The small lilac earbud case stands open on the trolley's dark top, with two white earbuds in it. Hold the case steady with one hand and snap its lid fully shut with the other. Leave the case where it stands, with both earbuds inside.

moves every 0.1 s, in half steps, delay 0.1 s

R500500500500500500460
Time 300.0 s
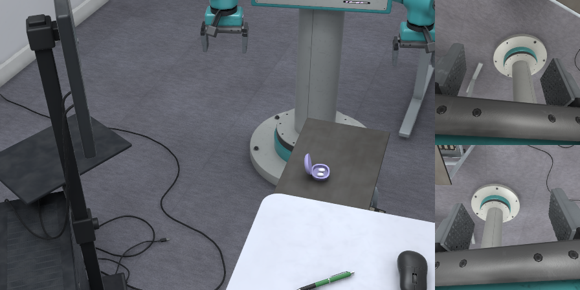C537 R501719645500600501401500513094 L630737651500600500401500513094

R505510494500500496460 L491504491500504500500
R517524483498502490460 L476512476499510502500
R528544469495504482460 L459522456498516504500
R540558457492504474460 L445530439496522505500
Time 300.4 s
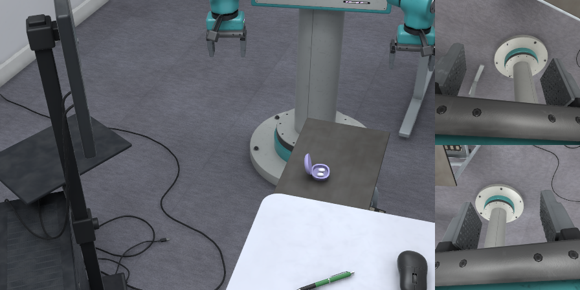C537 R505724642507600499401507514065 L625740646499600499402499520094

R547570451492504470460 L436536430495526506500
R549570448491506467460 L432536428495528506500
R549570448487508467460 L432538428492530507500
R547568447485510466462 L431540430492530507500
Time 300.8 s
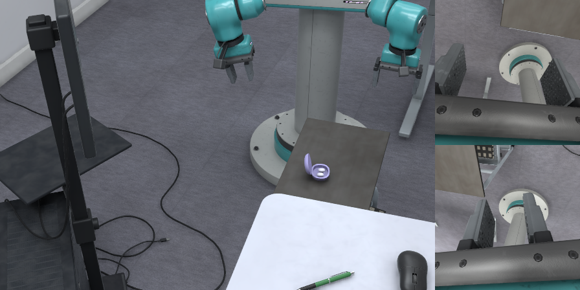C537 R516739631530595491407531517029 L610748630493600496409495540094

R547566447483512466500 L435542432492530507500
R547570447481514465500 L433546431489532508500
R547566447479516466500 L436546435489534510500
R545568446479518466500 L434550434487536509500
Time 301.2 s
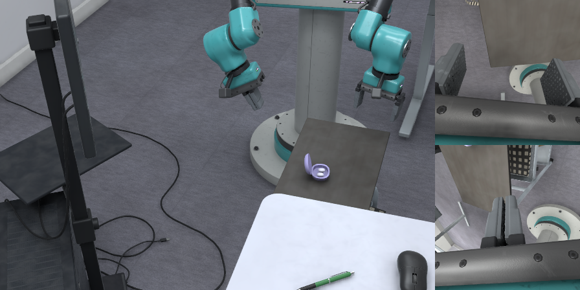C537 R526754619551582475420556520000 L596758615486599492421493561094

R545564446476522467500 L437554437486538511500
R542564447474526466500 L439560441483544512500
R536558451475528468500 L447562449482546511500
R531552457479528470500 L454562461482544509500
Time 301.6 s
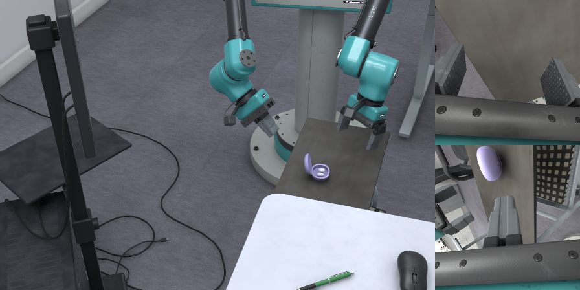C537 R535766609562564455437575521000 L584768604476596488442496581094

R524540467482528476500 L468552474487538509500
R515530476486524482500 L483540485489530508500
R509516485492516489500 L492524494491520505500
hold
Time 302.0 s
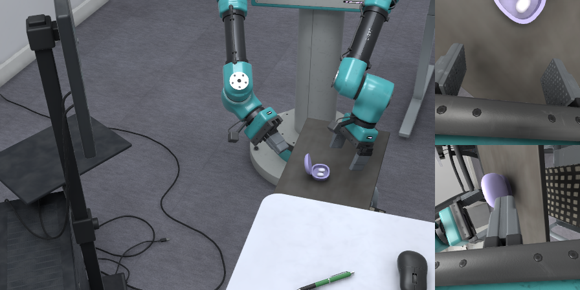C537 R540775602560548436455586522000 L578779599467593487466501594094

hold
hold
R501500498 L498502499
R502504492 L489510495
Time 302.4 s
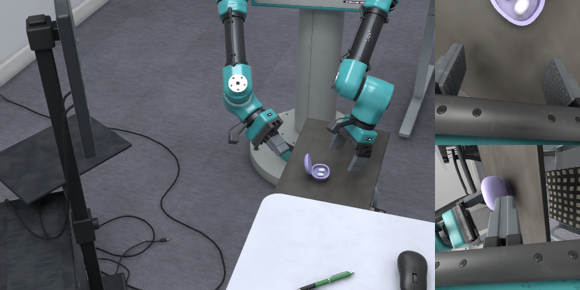C537 R540775602560547436455587522000 L577779599467593486466502594094

R503508484 L476518491502504501500
R506514474498500499500 L464522488500506500500
R509516467 L456522486500504500497
R515516467 L459518488500502500500
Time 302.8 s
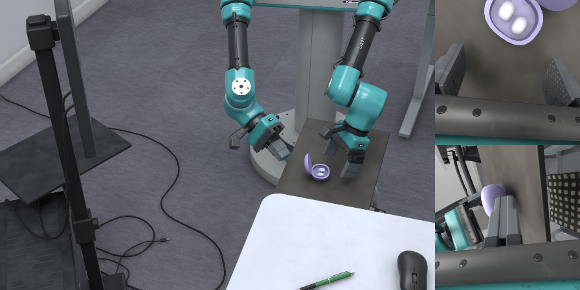C537 R541777597561547436456587522000 L570784596466593488469501595091

R518514471500500500500 L469512490500502500497
R519512478 L481506493
R516508485 L487502494500500500497
R510502493 L495500497
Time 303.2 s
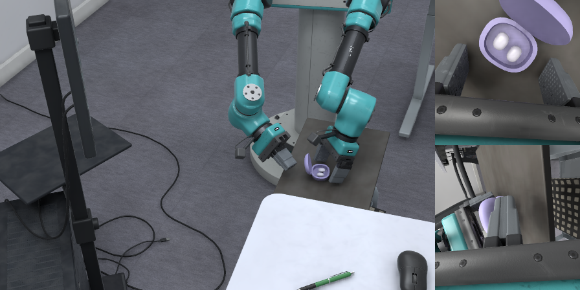C537 R545780592561547436456587522000 L565785595466593488470501595085

hold
L500500500
L500500500500500500497
hold
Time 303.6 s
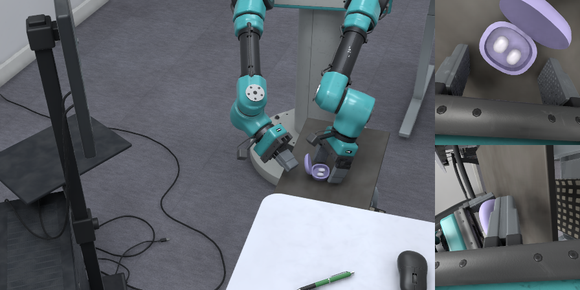C537 R545780592561547436456587522000 L565785595466593488470501595082

L500500500500500500497
hold
L500500500500500500497
hold
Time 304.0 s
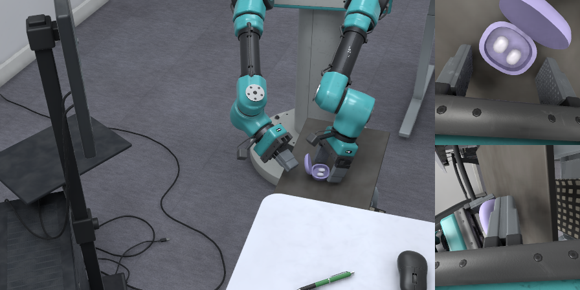C537 R545780592561547436456587522000 L565785595466593488470501595076

L500500500500500500497
hold
L500500500500500500497
hold
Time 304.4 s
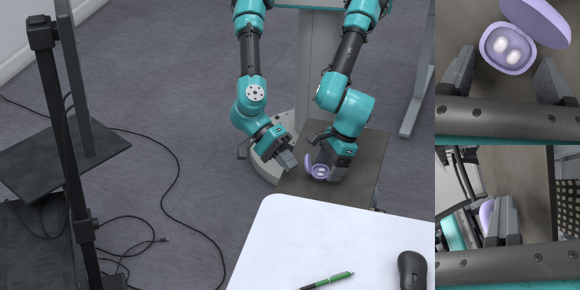C537 R545780592561547436456587522000 L565785595466593488470501595070

L500500500500500500497
hold
L500500500500500500497
hold
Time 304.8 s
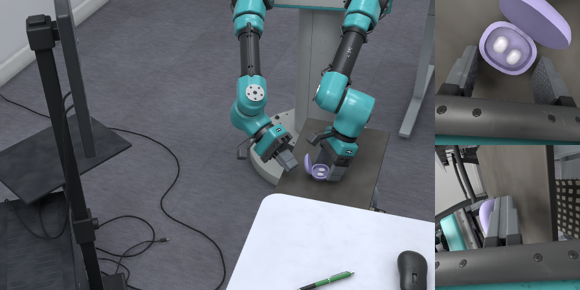C537 R545780592561547436456587522000 L565785595466593488470501595064

L500500500500500500497
hold
L500500500500500500497
hold
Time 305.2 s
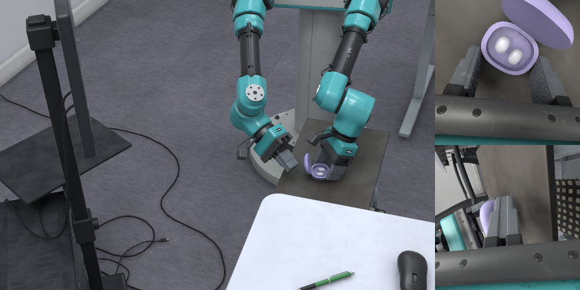C537 R545780592561547436456587522000 L565785595466593488470501595059

L500500500500500500497
hold
L500500500500500500497
hold
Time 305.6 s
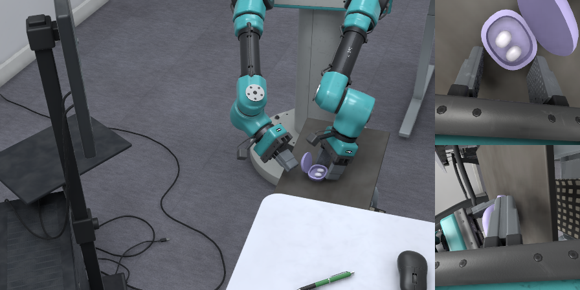C537 R545780592561547436456587522000 L565785595466593488470501595052

L500500500500500500497
hold
L500500500500500500497
hold
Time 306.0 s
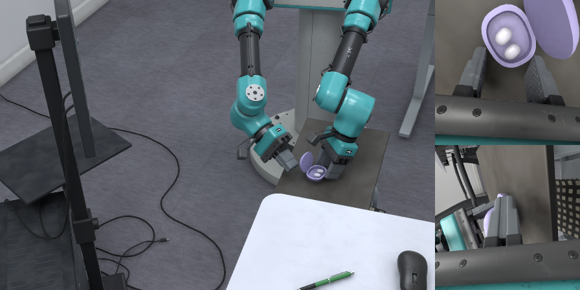C537 R545780592561547436456587522000 L565785595466593488470501595046

L500500500500500500497
hold
L500500500500500500497
hold
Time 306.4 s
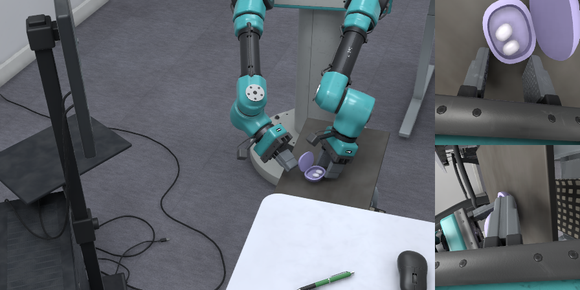C537 R545780592561547436456587522000 L565785595466593488470501595040

L500500500500500500497
hold
L500500500500500500497
hold
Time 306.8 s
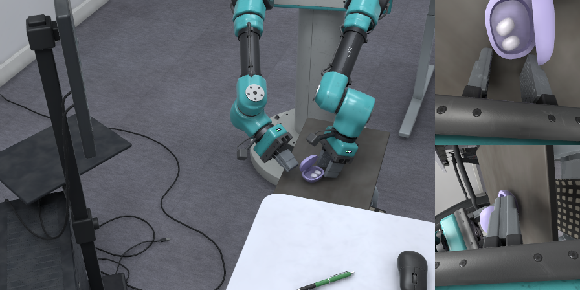C537 R545780592561547436456587522000 L565785595466593488470501595034

L500500500500500500497
hold
L500500500500500500497
hold
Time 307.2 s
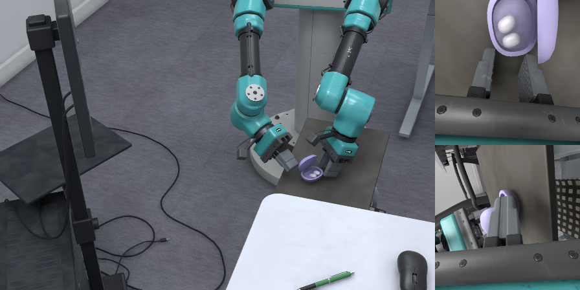C537 R545780592561547436456587522000 L565785595466593488470501595028

L500500500500500500497
hold
L500500500500500500497
hold
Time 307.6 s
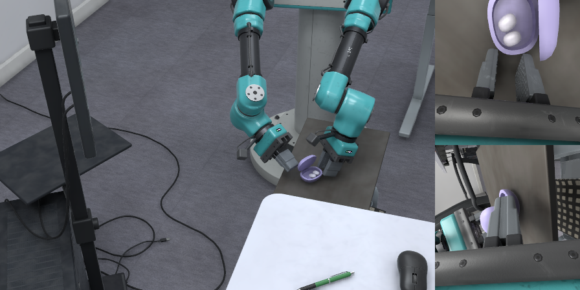C537 R545780592561547436456587522000 L565785595466593488470501595022

L500500500500500500497
hold
L500500500500500500497
hold
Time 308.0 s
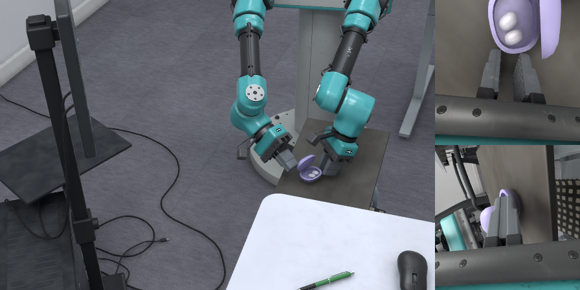C537 R545780592561547436456587522000 L565785595466593488470501595016

L500500500500500500497
hold
L500500500500500500497
hold
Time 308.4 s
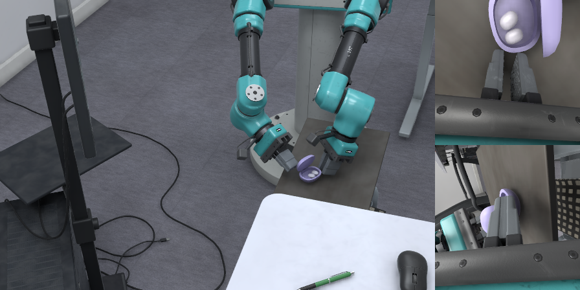C537 R545780592561547436456587522000 L565785595466593488470501595010

L500500500500500500497
hold
L500500500500500500497
hold
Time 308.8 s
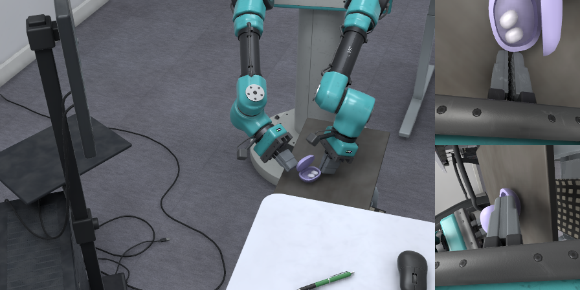C537 R545780592561547436456587522000 L565785595466593488470501595000

hold
R493496506 L505494503501492503510
R485490513 L510486507502486505540
R472486518 L511474514502478510540
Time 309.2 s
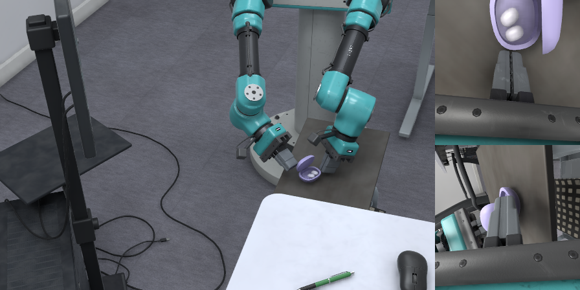C537 R544779593560547436456587522000 L566784595466593487466500594006

R462486520 L505468522502472510540
R456488519 L492466527502472510540
R454490518 L479470530505476509540
R455492516 L479478526504482506540
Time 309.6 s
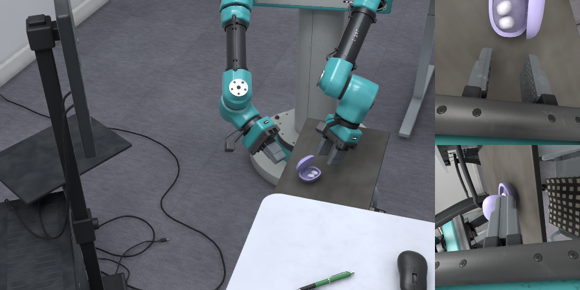C537 R534776597560547435456587522000 L565777601462590481447495585046

R459492512 L483484518502488505534
R465496508 L490492511
R472498507
R487498505 L498500499500500500500
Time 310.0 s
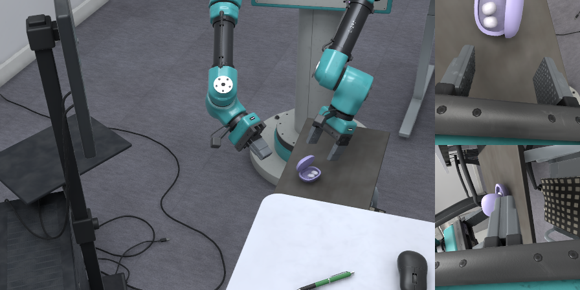C537 R527775599561547436456587522000 L562775604460590480443493582080

hold
hold
L490502493500498500497
L475506486
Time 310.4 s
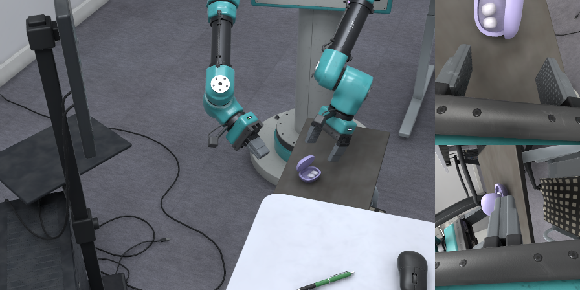C537 R526775600561547436456587522000 L562775603461590480442493581080

L460510481500496500497
L454510476500494500497
L456510477
L465510481498496499497
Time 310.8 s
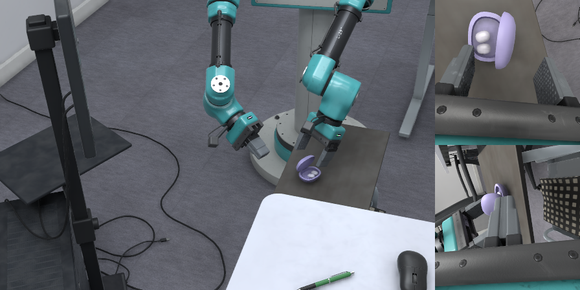C537 R526775600561547436456587522000 L552777598461590479440493579074

L472506485
L477504487500500500497
L485502491
L489502495499500502497
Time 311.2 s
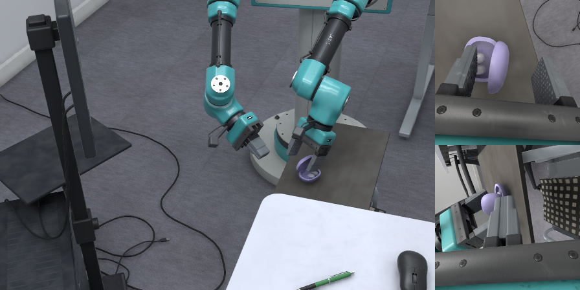C537 R526775600561547436456587522000 L547778595462590478439493579068

hold
L500500500500500500497
L500500500
L500500500500500500497
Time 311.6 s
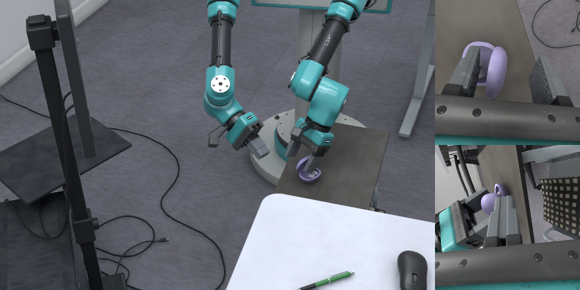C537 R526775600561547436456587522000 L547778595461590478439493579062

hold
L500500500500500500497
hold
L500500500500500500497
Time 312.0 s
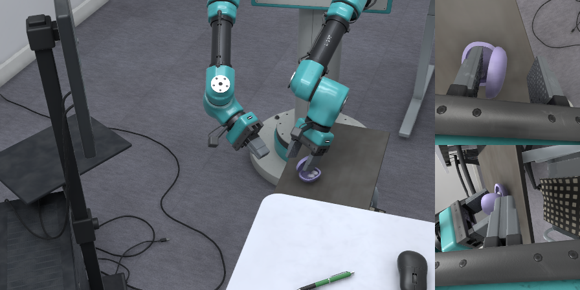C537 R526775600561547436456587522000 L547778595461590478439493579056

hold
L500500500500500500497
hold
L500500500500500500497
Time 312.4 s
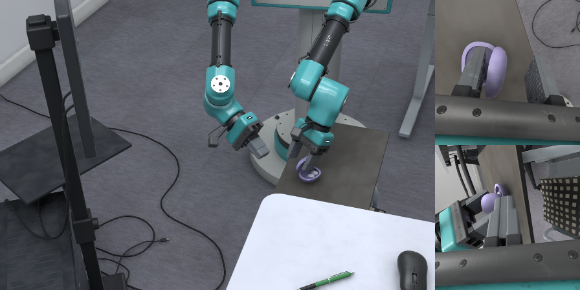C537 R526775600561547436456587522000 L547778595461590478439493579050

hold
L500500500500500500497
hold
L500500500500500500497
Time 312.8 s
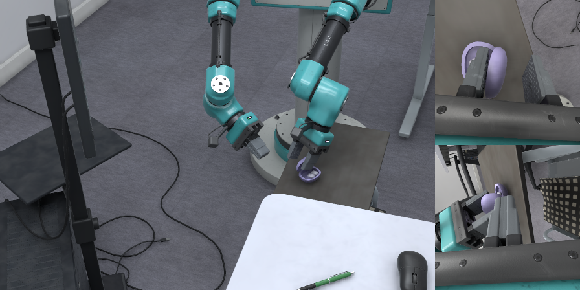C537 R526775600561547436456587522000 L547778595461590478439493579044

hold
L500500500500500500497
hold
L500500500500500500497
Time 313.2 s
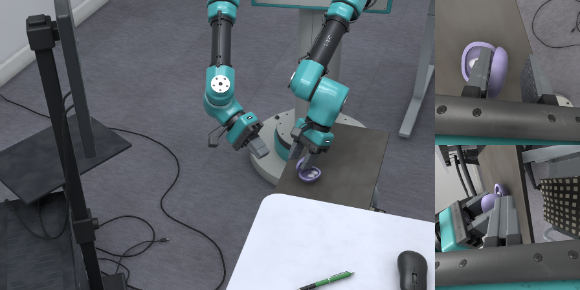C537 R526775600561547436456587522000 L547778595461590478439493579038

hold
L500500500500500500497
hold
L500500500500500500497
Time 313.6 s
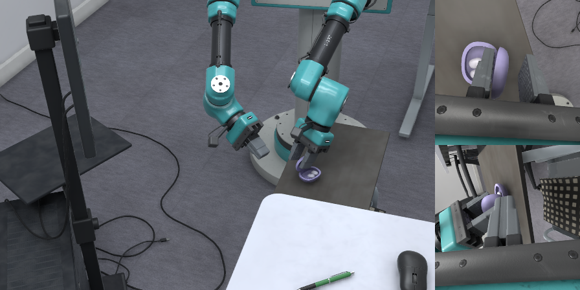C537 R526775600561547436456587522000 L547778595461590478439493579032

hold
L500500500500500500497
hold
L500500500500500500497
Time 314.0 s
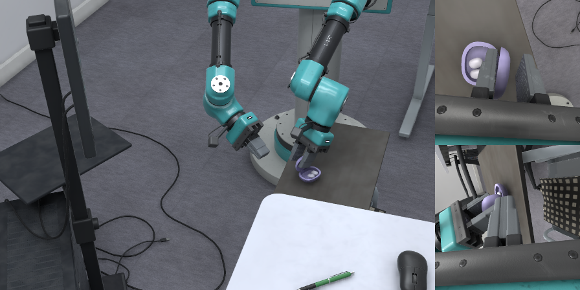C537 R526775600561547436456587522000 L547778595461590478439493579026

hold
L500500500500500500497
hold
L500500500500500500497
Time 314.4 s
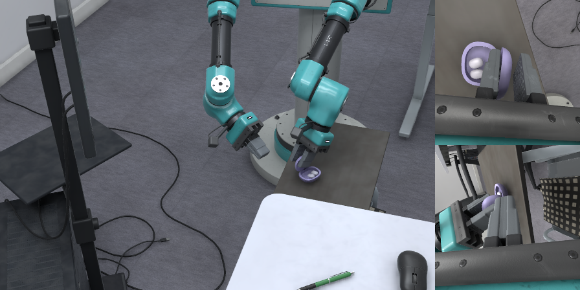C537 R526775600561547436456587522000 L547778595461590478439493579020

hold
L500500500500500500497
hold
L500500500500500500497
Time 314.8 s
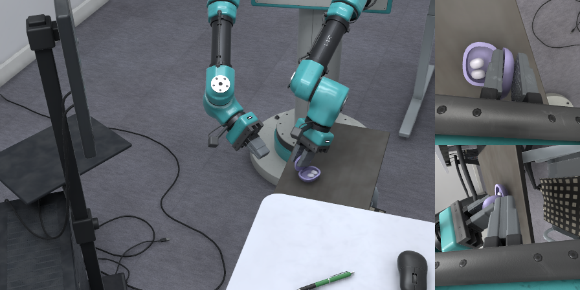C537 R526775600561547436456587522000 L547778595461590478439493579014

hold
L500500500500500500497
hold
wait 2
L503498499500488500500
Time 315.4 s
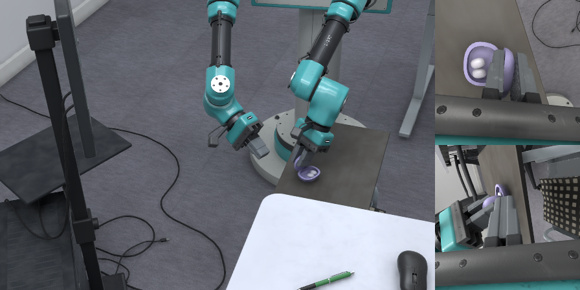C537 R526775600561547436456587522000 L547778595461590478439493579012

L505496498500476500500
L510494498500470500500
L512498499500468500500
L510498498500466500500
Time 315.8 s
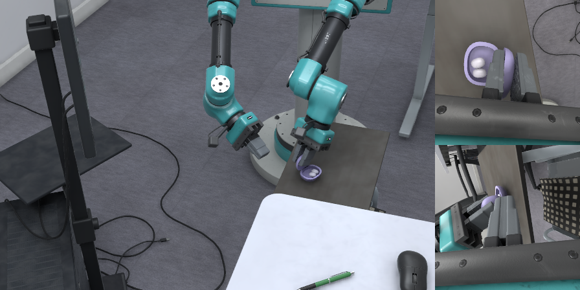C537 R526775600561547436456587522000 L548778595466590472426493567012

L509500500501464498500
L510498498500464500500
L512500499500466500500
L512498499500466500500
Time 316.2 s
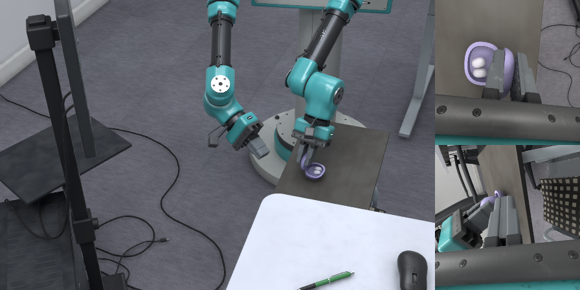C537 R526775600561547436456587522000 L550778595475590464411493545012

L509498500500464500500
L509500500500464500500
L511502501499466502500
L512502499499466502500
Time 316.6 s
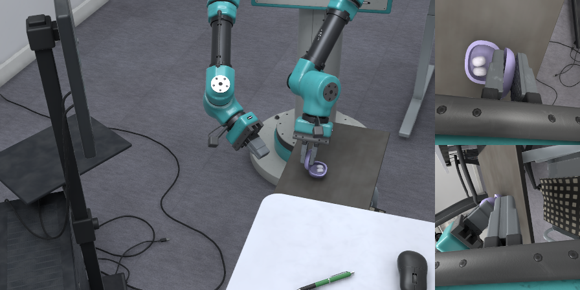C537 R526775600561547436456587522000 L553777595485590459402493521013

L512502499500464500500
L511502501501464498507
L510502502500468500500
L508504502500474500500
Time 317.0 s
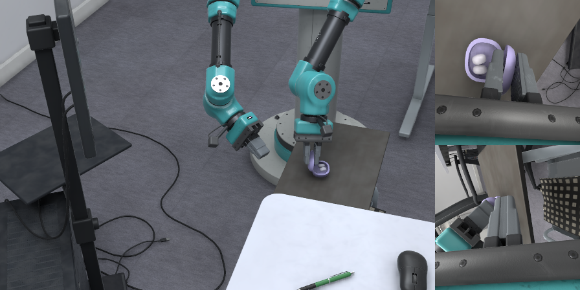C537 R526775600561547436456587522000 L555778595496590456400493495014

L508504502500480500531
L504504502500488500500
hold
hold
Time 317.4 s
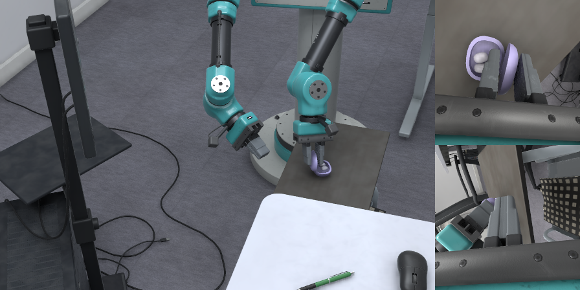C537 R526775600561547436456587522000 L556778595501590456402493483026

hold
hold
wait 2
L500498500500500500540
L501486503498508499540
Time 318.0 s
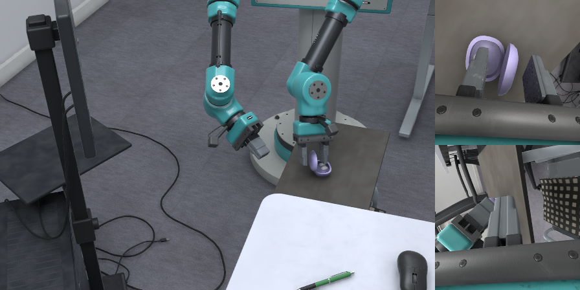C537 R526775600561547436456587522000 L556778595502590456402493483045

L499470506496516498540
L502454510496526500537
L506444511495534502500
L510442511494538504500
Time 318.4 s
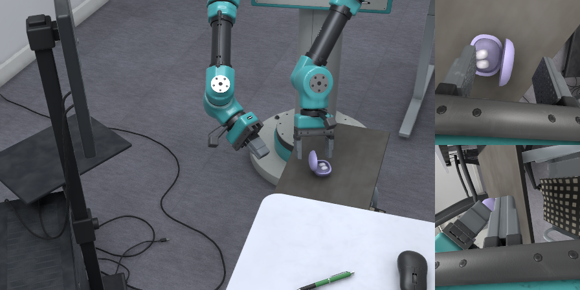C537 R526775600561547436456587522000 L556771597495588453400493498080

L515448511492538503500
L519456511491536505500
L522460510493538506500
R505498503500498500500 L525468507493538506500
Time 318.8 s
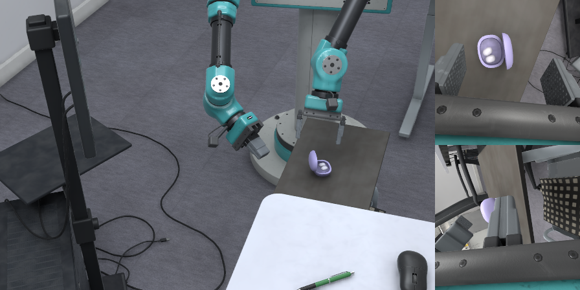C537 R526775600561547436456587522000 L560760599479585452404491526094

R511494505502498501500 L529476505492536507500
R519490507502496501500 L533486504492536507500
R524488509502496501500 L533492504492538507500
R528488511502494501500 L531500504492538507500
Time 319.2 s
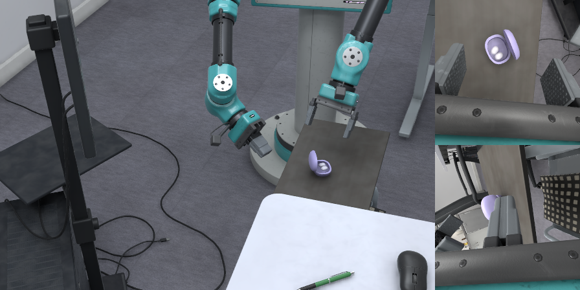C537 R529774601562547437455587521000 L565755600464582455414490549094

R528488511501494503500 L531510504493536506500
R528490511501494503500 L530518501493536506500
R529488509501494503500 L529524500493538506500
R529490509501494503500 L522532499493538506500
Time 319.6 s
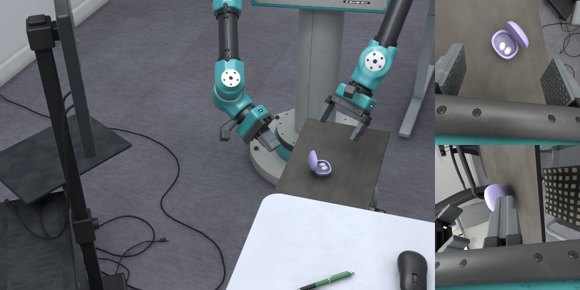C537 R536771603564549440453586520000 L572758601447577464434490574094

R529492509501496503500 L518538500491538505500
R530496507498496504500 L513544500492536503500
R531498505497494505500 L507548499491536500500
R528502502497494505500 L501550498491536500500
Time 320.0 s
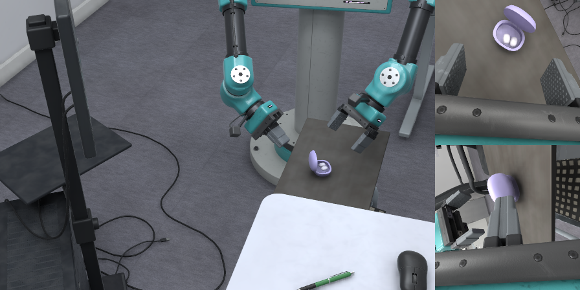C537 R541769605564550442450585518000 L576765601438574474455493589094

R525506498496496505500 L495550497491532500500
R518512495496498505500 L494544499492526498500
R511510494498498504500 L493532501495520497500
R505506498 L496516500498510499500
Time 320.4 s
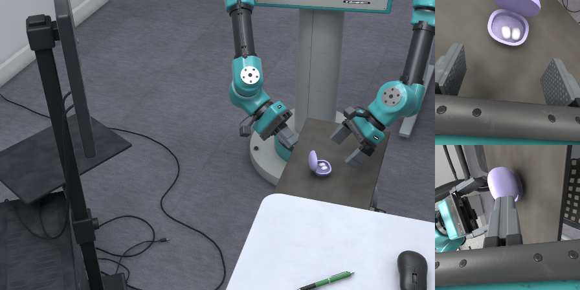C537 R547771605564551443446583514000 L575776601433573486479499598094

hold
hold
hold
R498502490496500503500 L487508494500504500500
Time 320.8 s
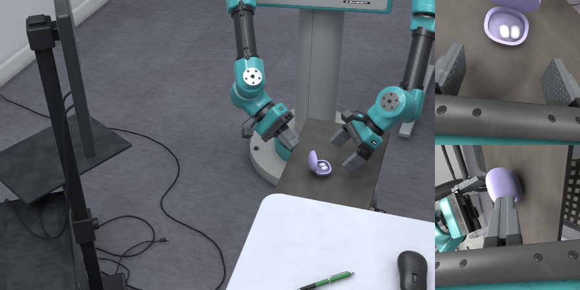C537 R547772605564552443446583514000 L575778601433573488482500598094

R496504480493502506500 L470518488500508500500
R497508470492502507500 L456524486500512500500
R498510462490502511500 L450522485499512502497
R503514461487504514500 L454520490500508500500
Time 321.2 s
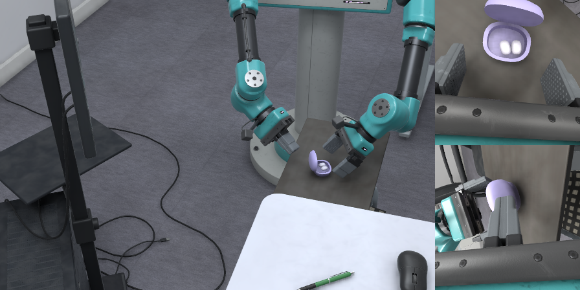C537 R547773598560552440441580510000 L566782598432573493490500599091

R507514466486504516500 L465512495500502500497
R509514476487504514500 L475506497
R510510487490504511500 L486504498500500500497
R507504494
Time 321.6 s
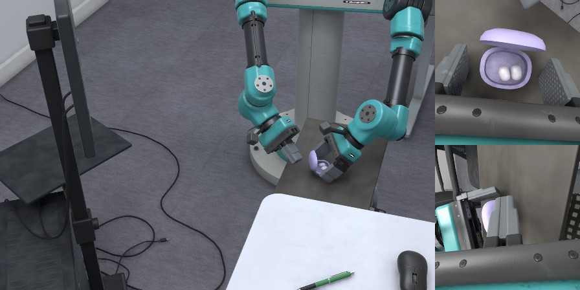C537 R548776593554552433433575504000 L560784597432573494491500600085

L498500499500500500497
R500500500 L500500500
L500500500499500502497
hold
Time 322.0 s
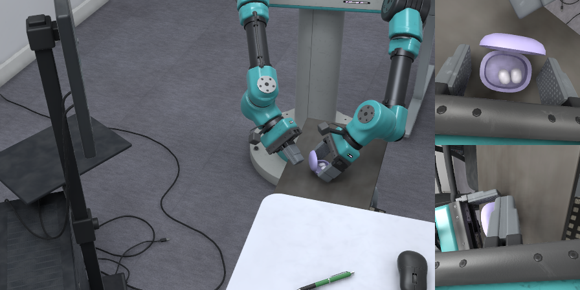C537 R549776593553552433433574504000 L560784597432573494491500600079

L500500500500500500497
hold
L499500502500500500497
hold
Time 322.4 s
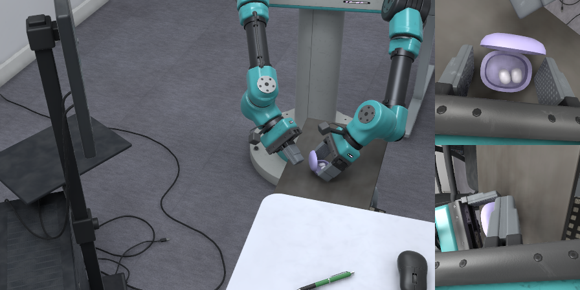C537 R549776593553552433433574504000 L560784597432573494491500600073

L500500500500500500497
hold
L500500500500500500497
hold
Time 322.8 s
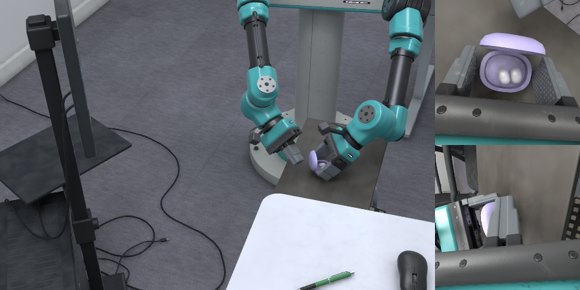C537 R549776593553552433433574504000 L560784597432573494491500600067

L500500500500500500497
hold
L500500500500500500497
hold
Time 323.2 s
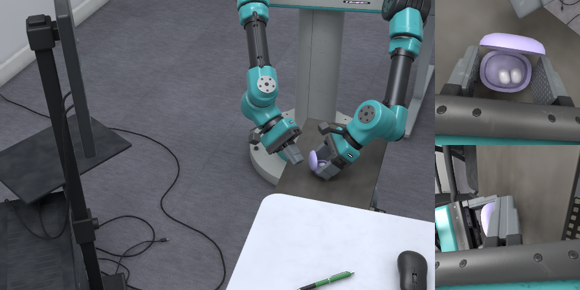C537 R549776593553552433433574504000 L560784597432573494491500600061

L500500500500500500497
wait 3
R511504501
R522506501
R528500502
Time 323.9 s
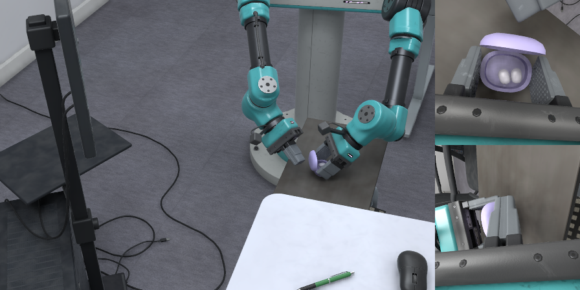C537 R551777593553552433433574504000 L560784597432573494491500600060

R528494502
R530492501
R533494500
R535498501 L500500500500500500496
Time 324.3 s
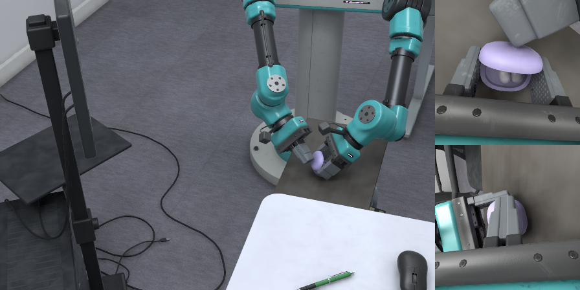C537 R557775593553552433433574504000 L561784597432573494491500600060

R534504503 L497500501500500500509
R530512503
R525518503
R513516501
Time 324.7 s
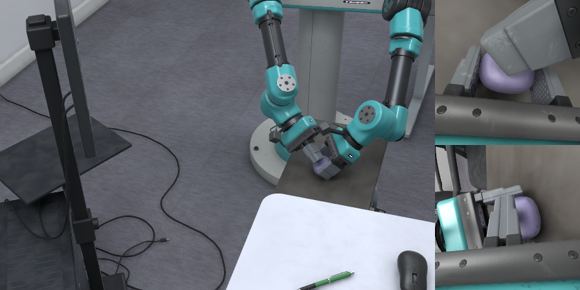C537 R563776594553552433433574504000 L560784597432573494491500600060

R504516500 L498498499
hold
R500510500500500500500
hold
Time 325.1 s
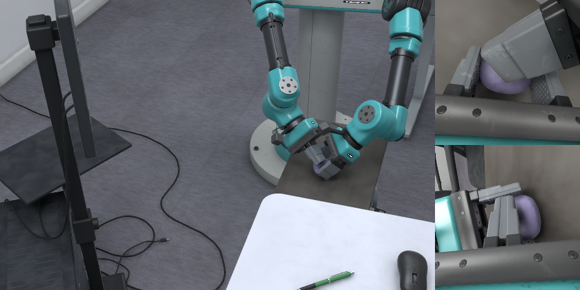C537 R564777594553551433433574504000 L560784597432573494491500600060

hold
R496496503
R490480507
R478462514
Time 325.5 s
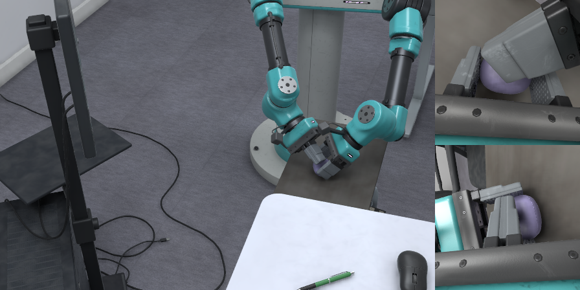C537 R563776594553551433433574504000 L560784597432573494491500600060

R469448519500500500540
R463446522500500500540
R460452525500500500540
R454454527500500500540
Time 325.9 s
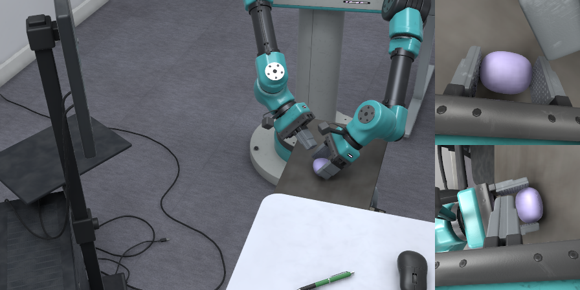C537 R556766598553551433433574504000 L560784597432573494491500600060

R454454527500498500540 L501500498
R457458526500498500540 L499496493
R460464525500500500540 L496496489500498500500
R467472522500500500540 L495498487
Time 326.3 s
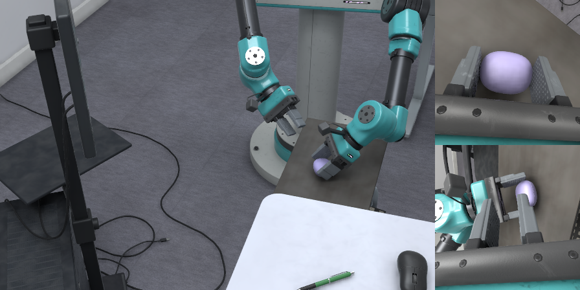C537 R545756605553551432433574504035 L560784596432573494491500600060

R474478517500500500540 L495502487500496500500
R487488509502500501540
R495496502500500500540 L499502497
R501502498500500500533 L501500498
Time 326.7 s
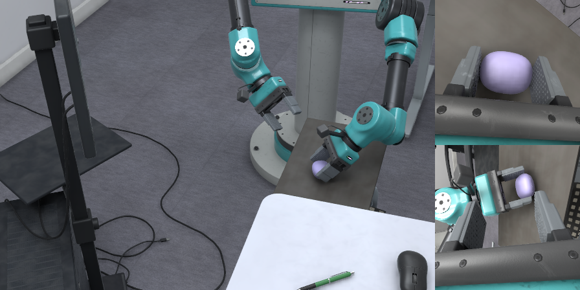C537 R542752607553551433433574504071 L559784594432573492489500599060

hold
R502498501
hold
R500500500 L500500500500500500534
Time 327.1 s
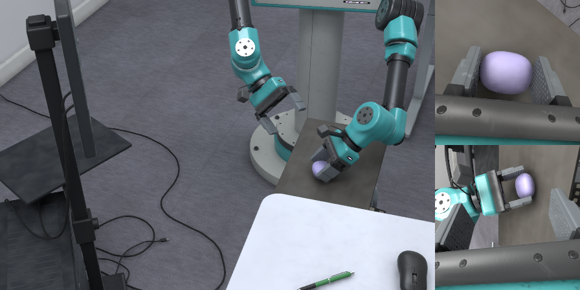C537 R542753607553551432433574504094 L559784594432573492489500599060

hold
hold
hold
hold
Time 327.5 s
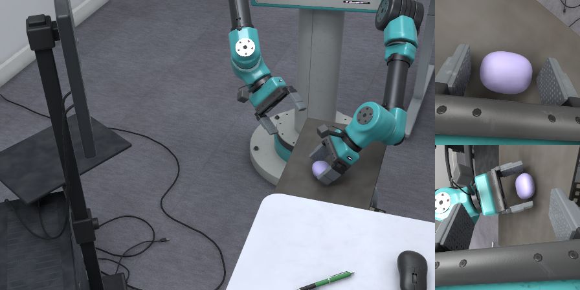C537 R542753607553551432433574504094 L559784594432573492489500599091

hold
L503498499
L513494501
L525486503
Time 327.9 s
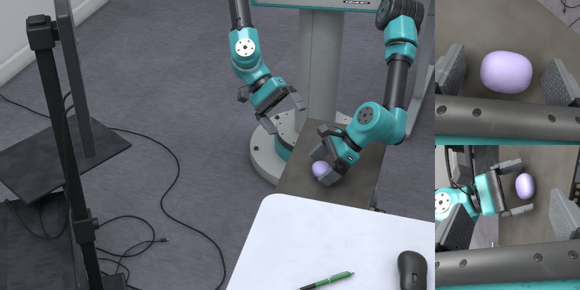C537 R542753607553551432433574504094 L560783594432573492489500599094

L540470508
L550458515
L553448518
L550446521
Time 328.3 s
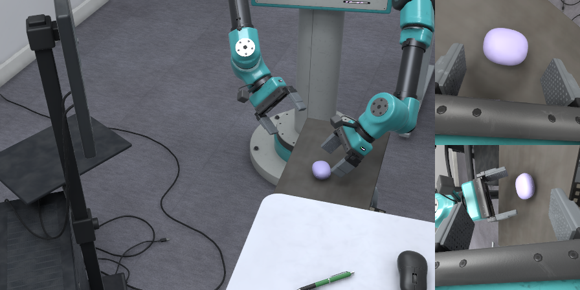C537 R542753607553551433433574504094 L570775597432573492489500599094

L544444523
L536446523
L526454521
L517466517
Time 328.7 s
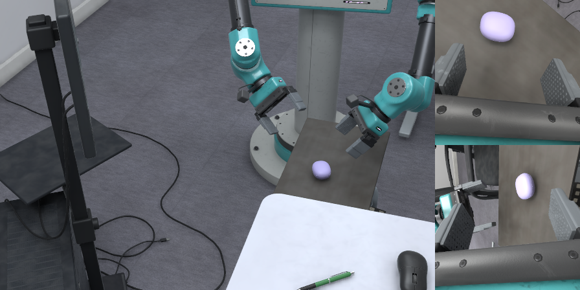C537 R542753607553551433433574504094 L578765601432573492489500599094

L509482509
hold
hold
hold
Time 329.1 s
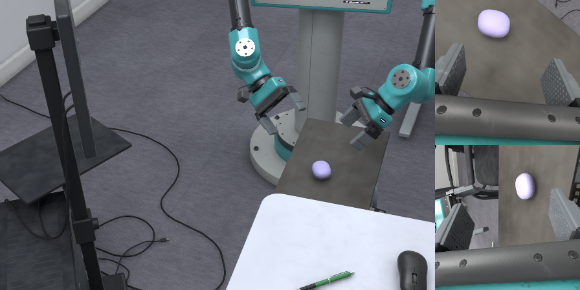C537 R542753607553551432433574504094 L579761603432573492489500599094

hold
hold
hold
hold
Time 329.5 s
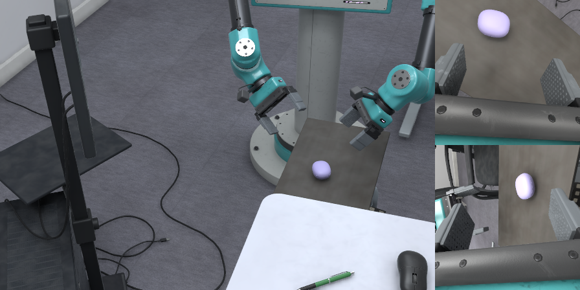C537 R542753607553551432433574504094 L579761603432573492489500599094

hold
hold
hold
hold
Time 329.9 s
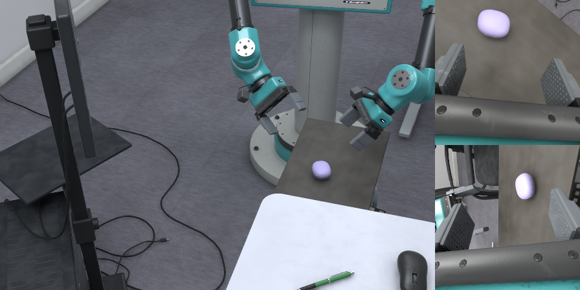C537 R542753607553551432433574504094 L579761603432573492489500599094

done
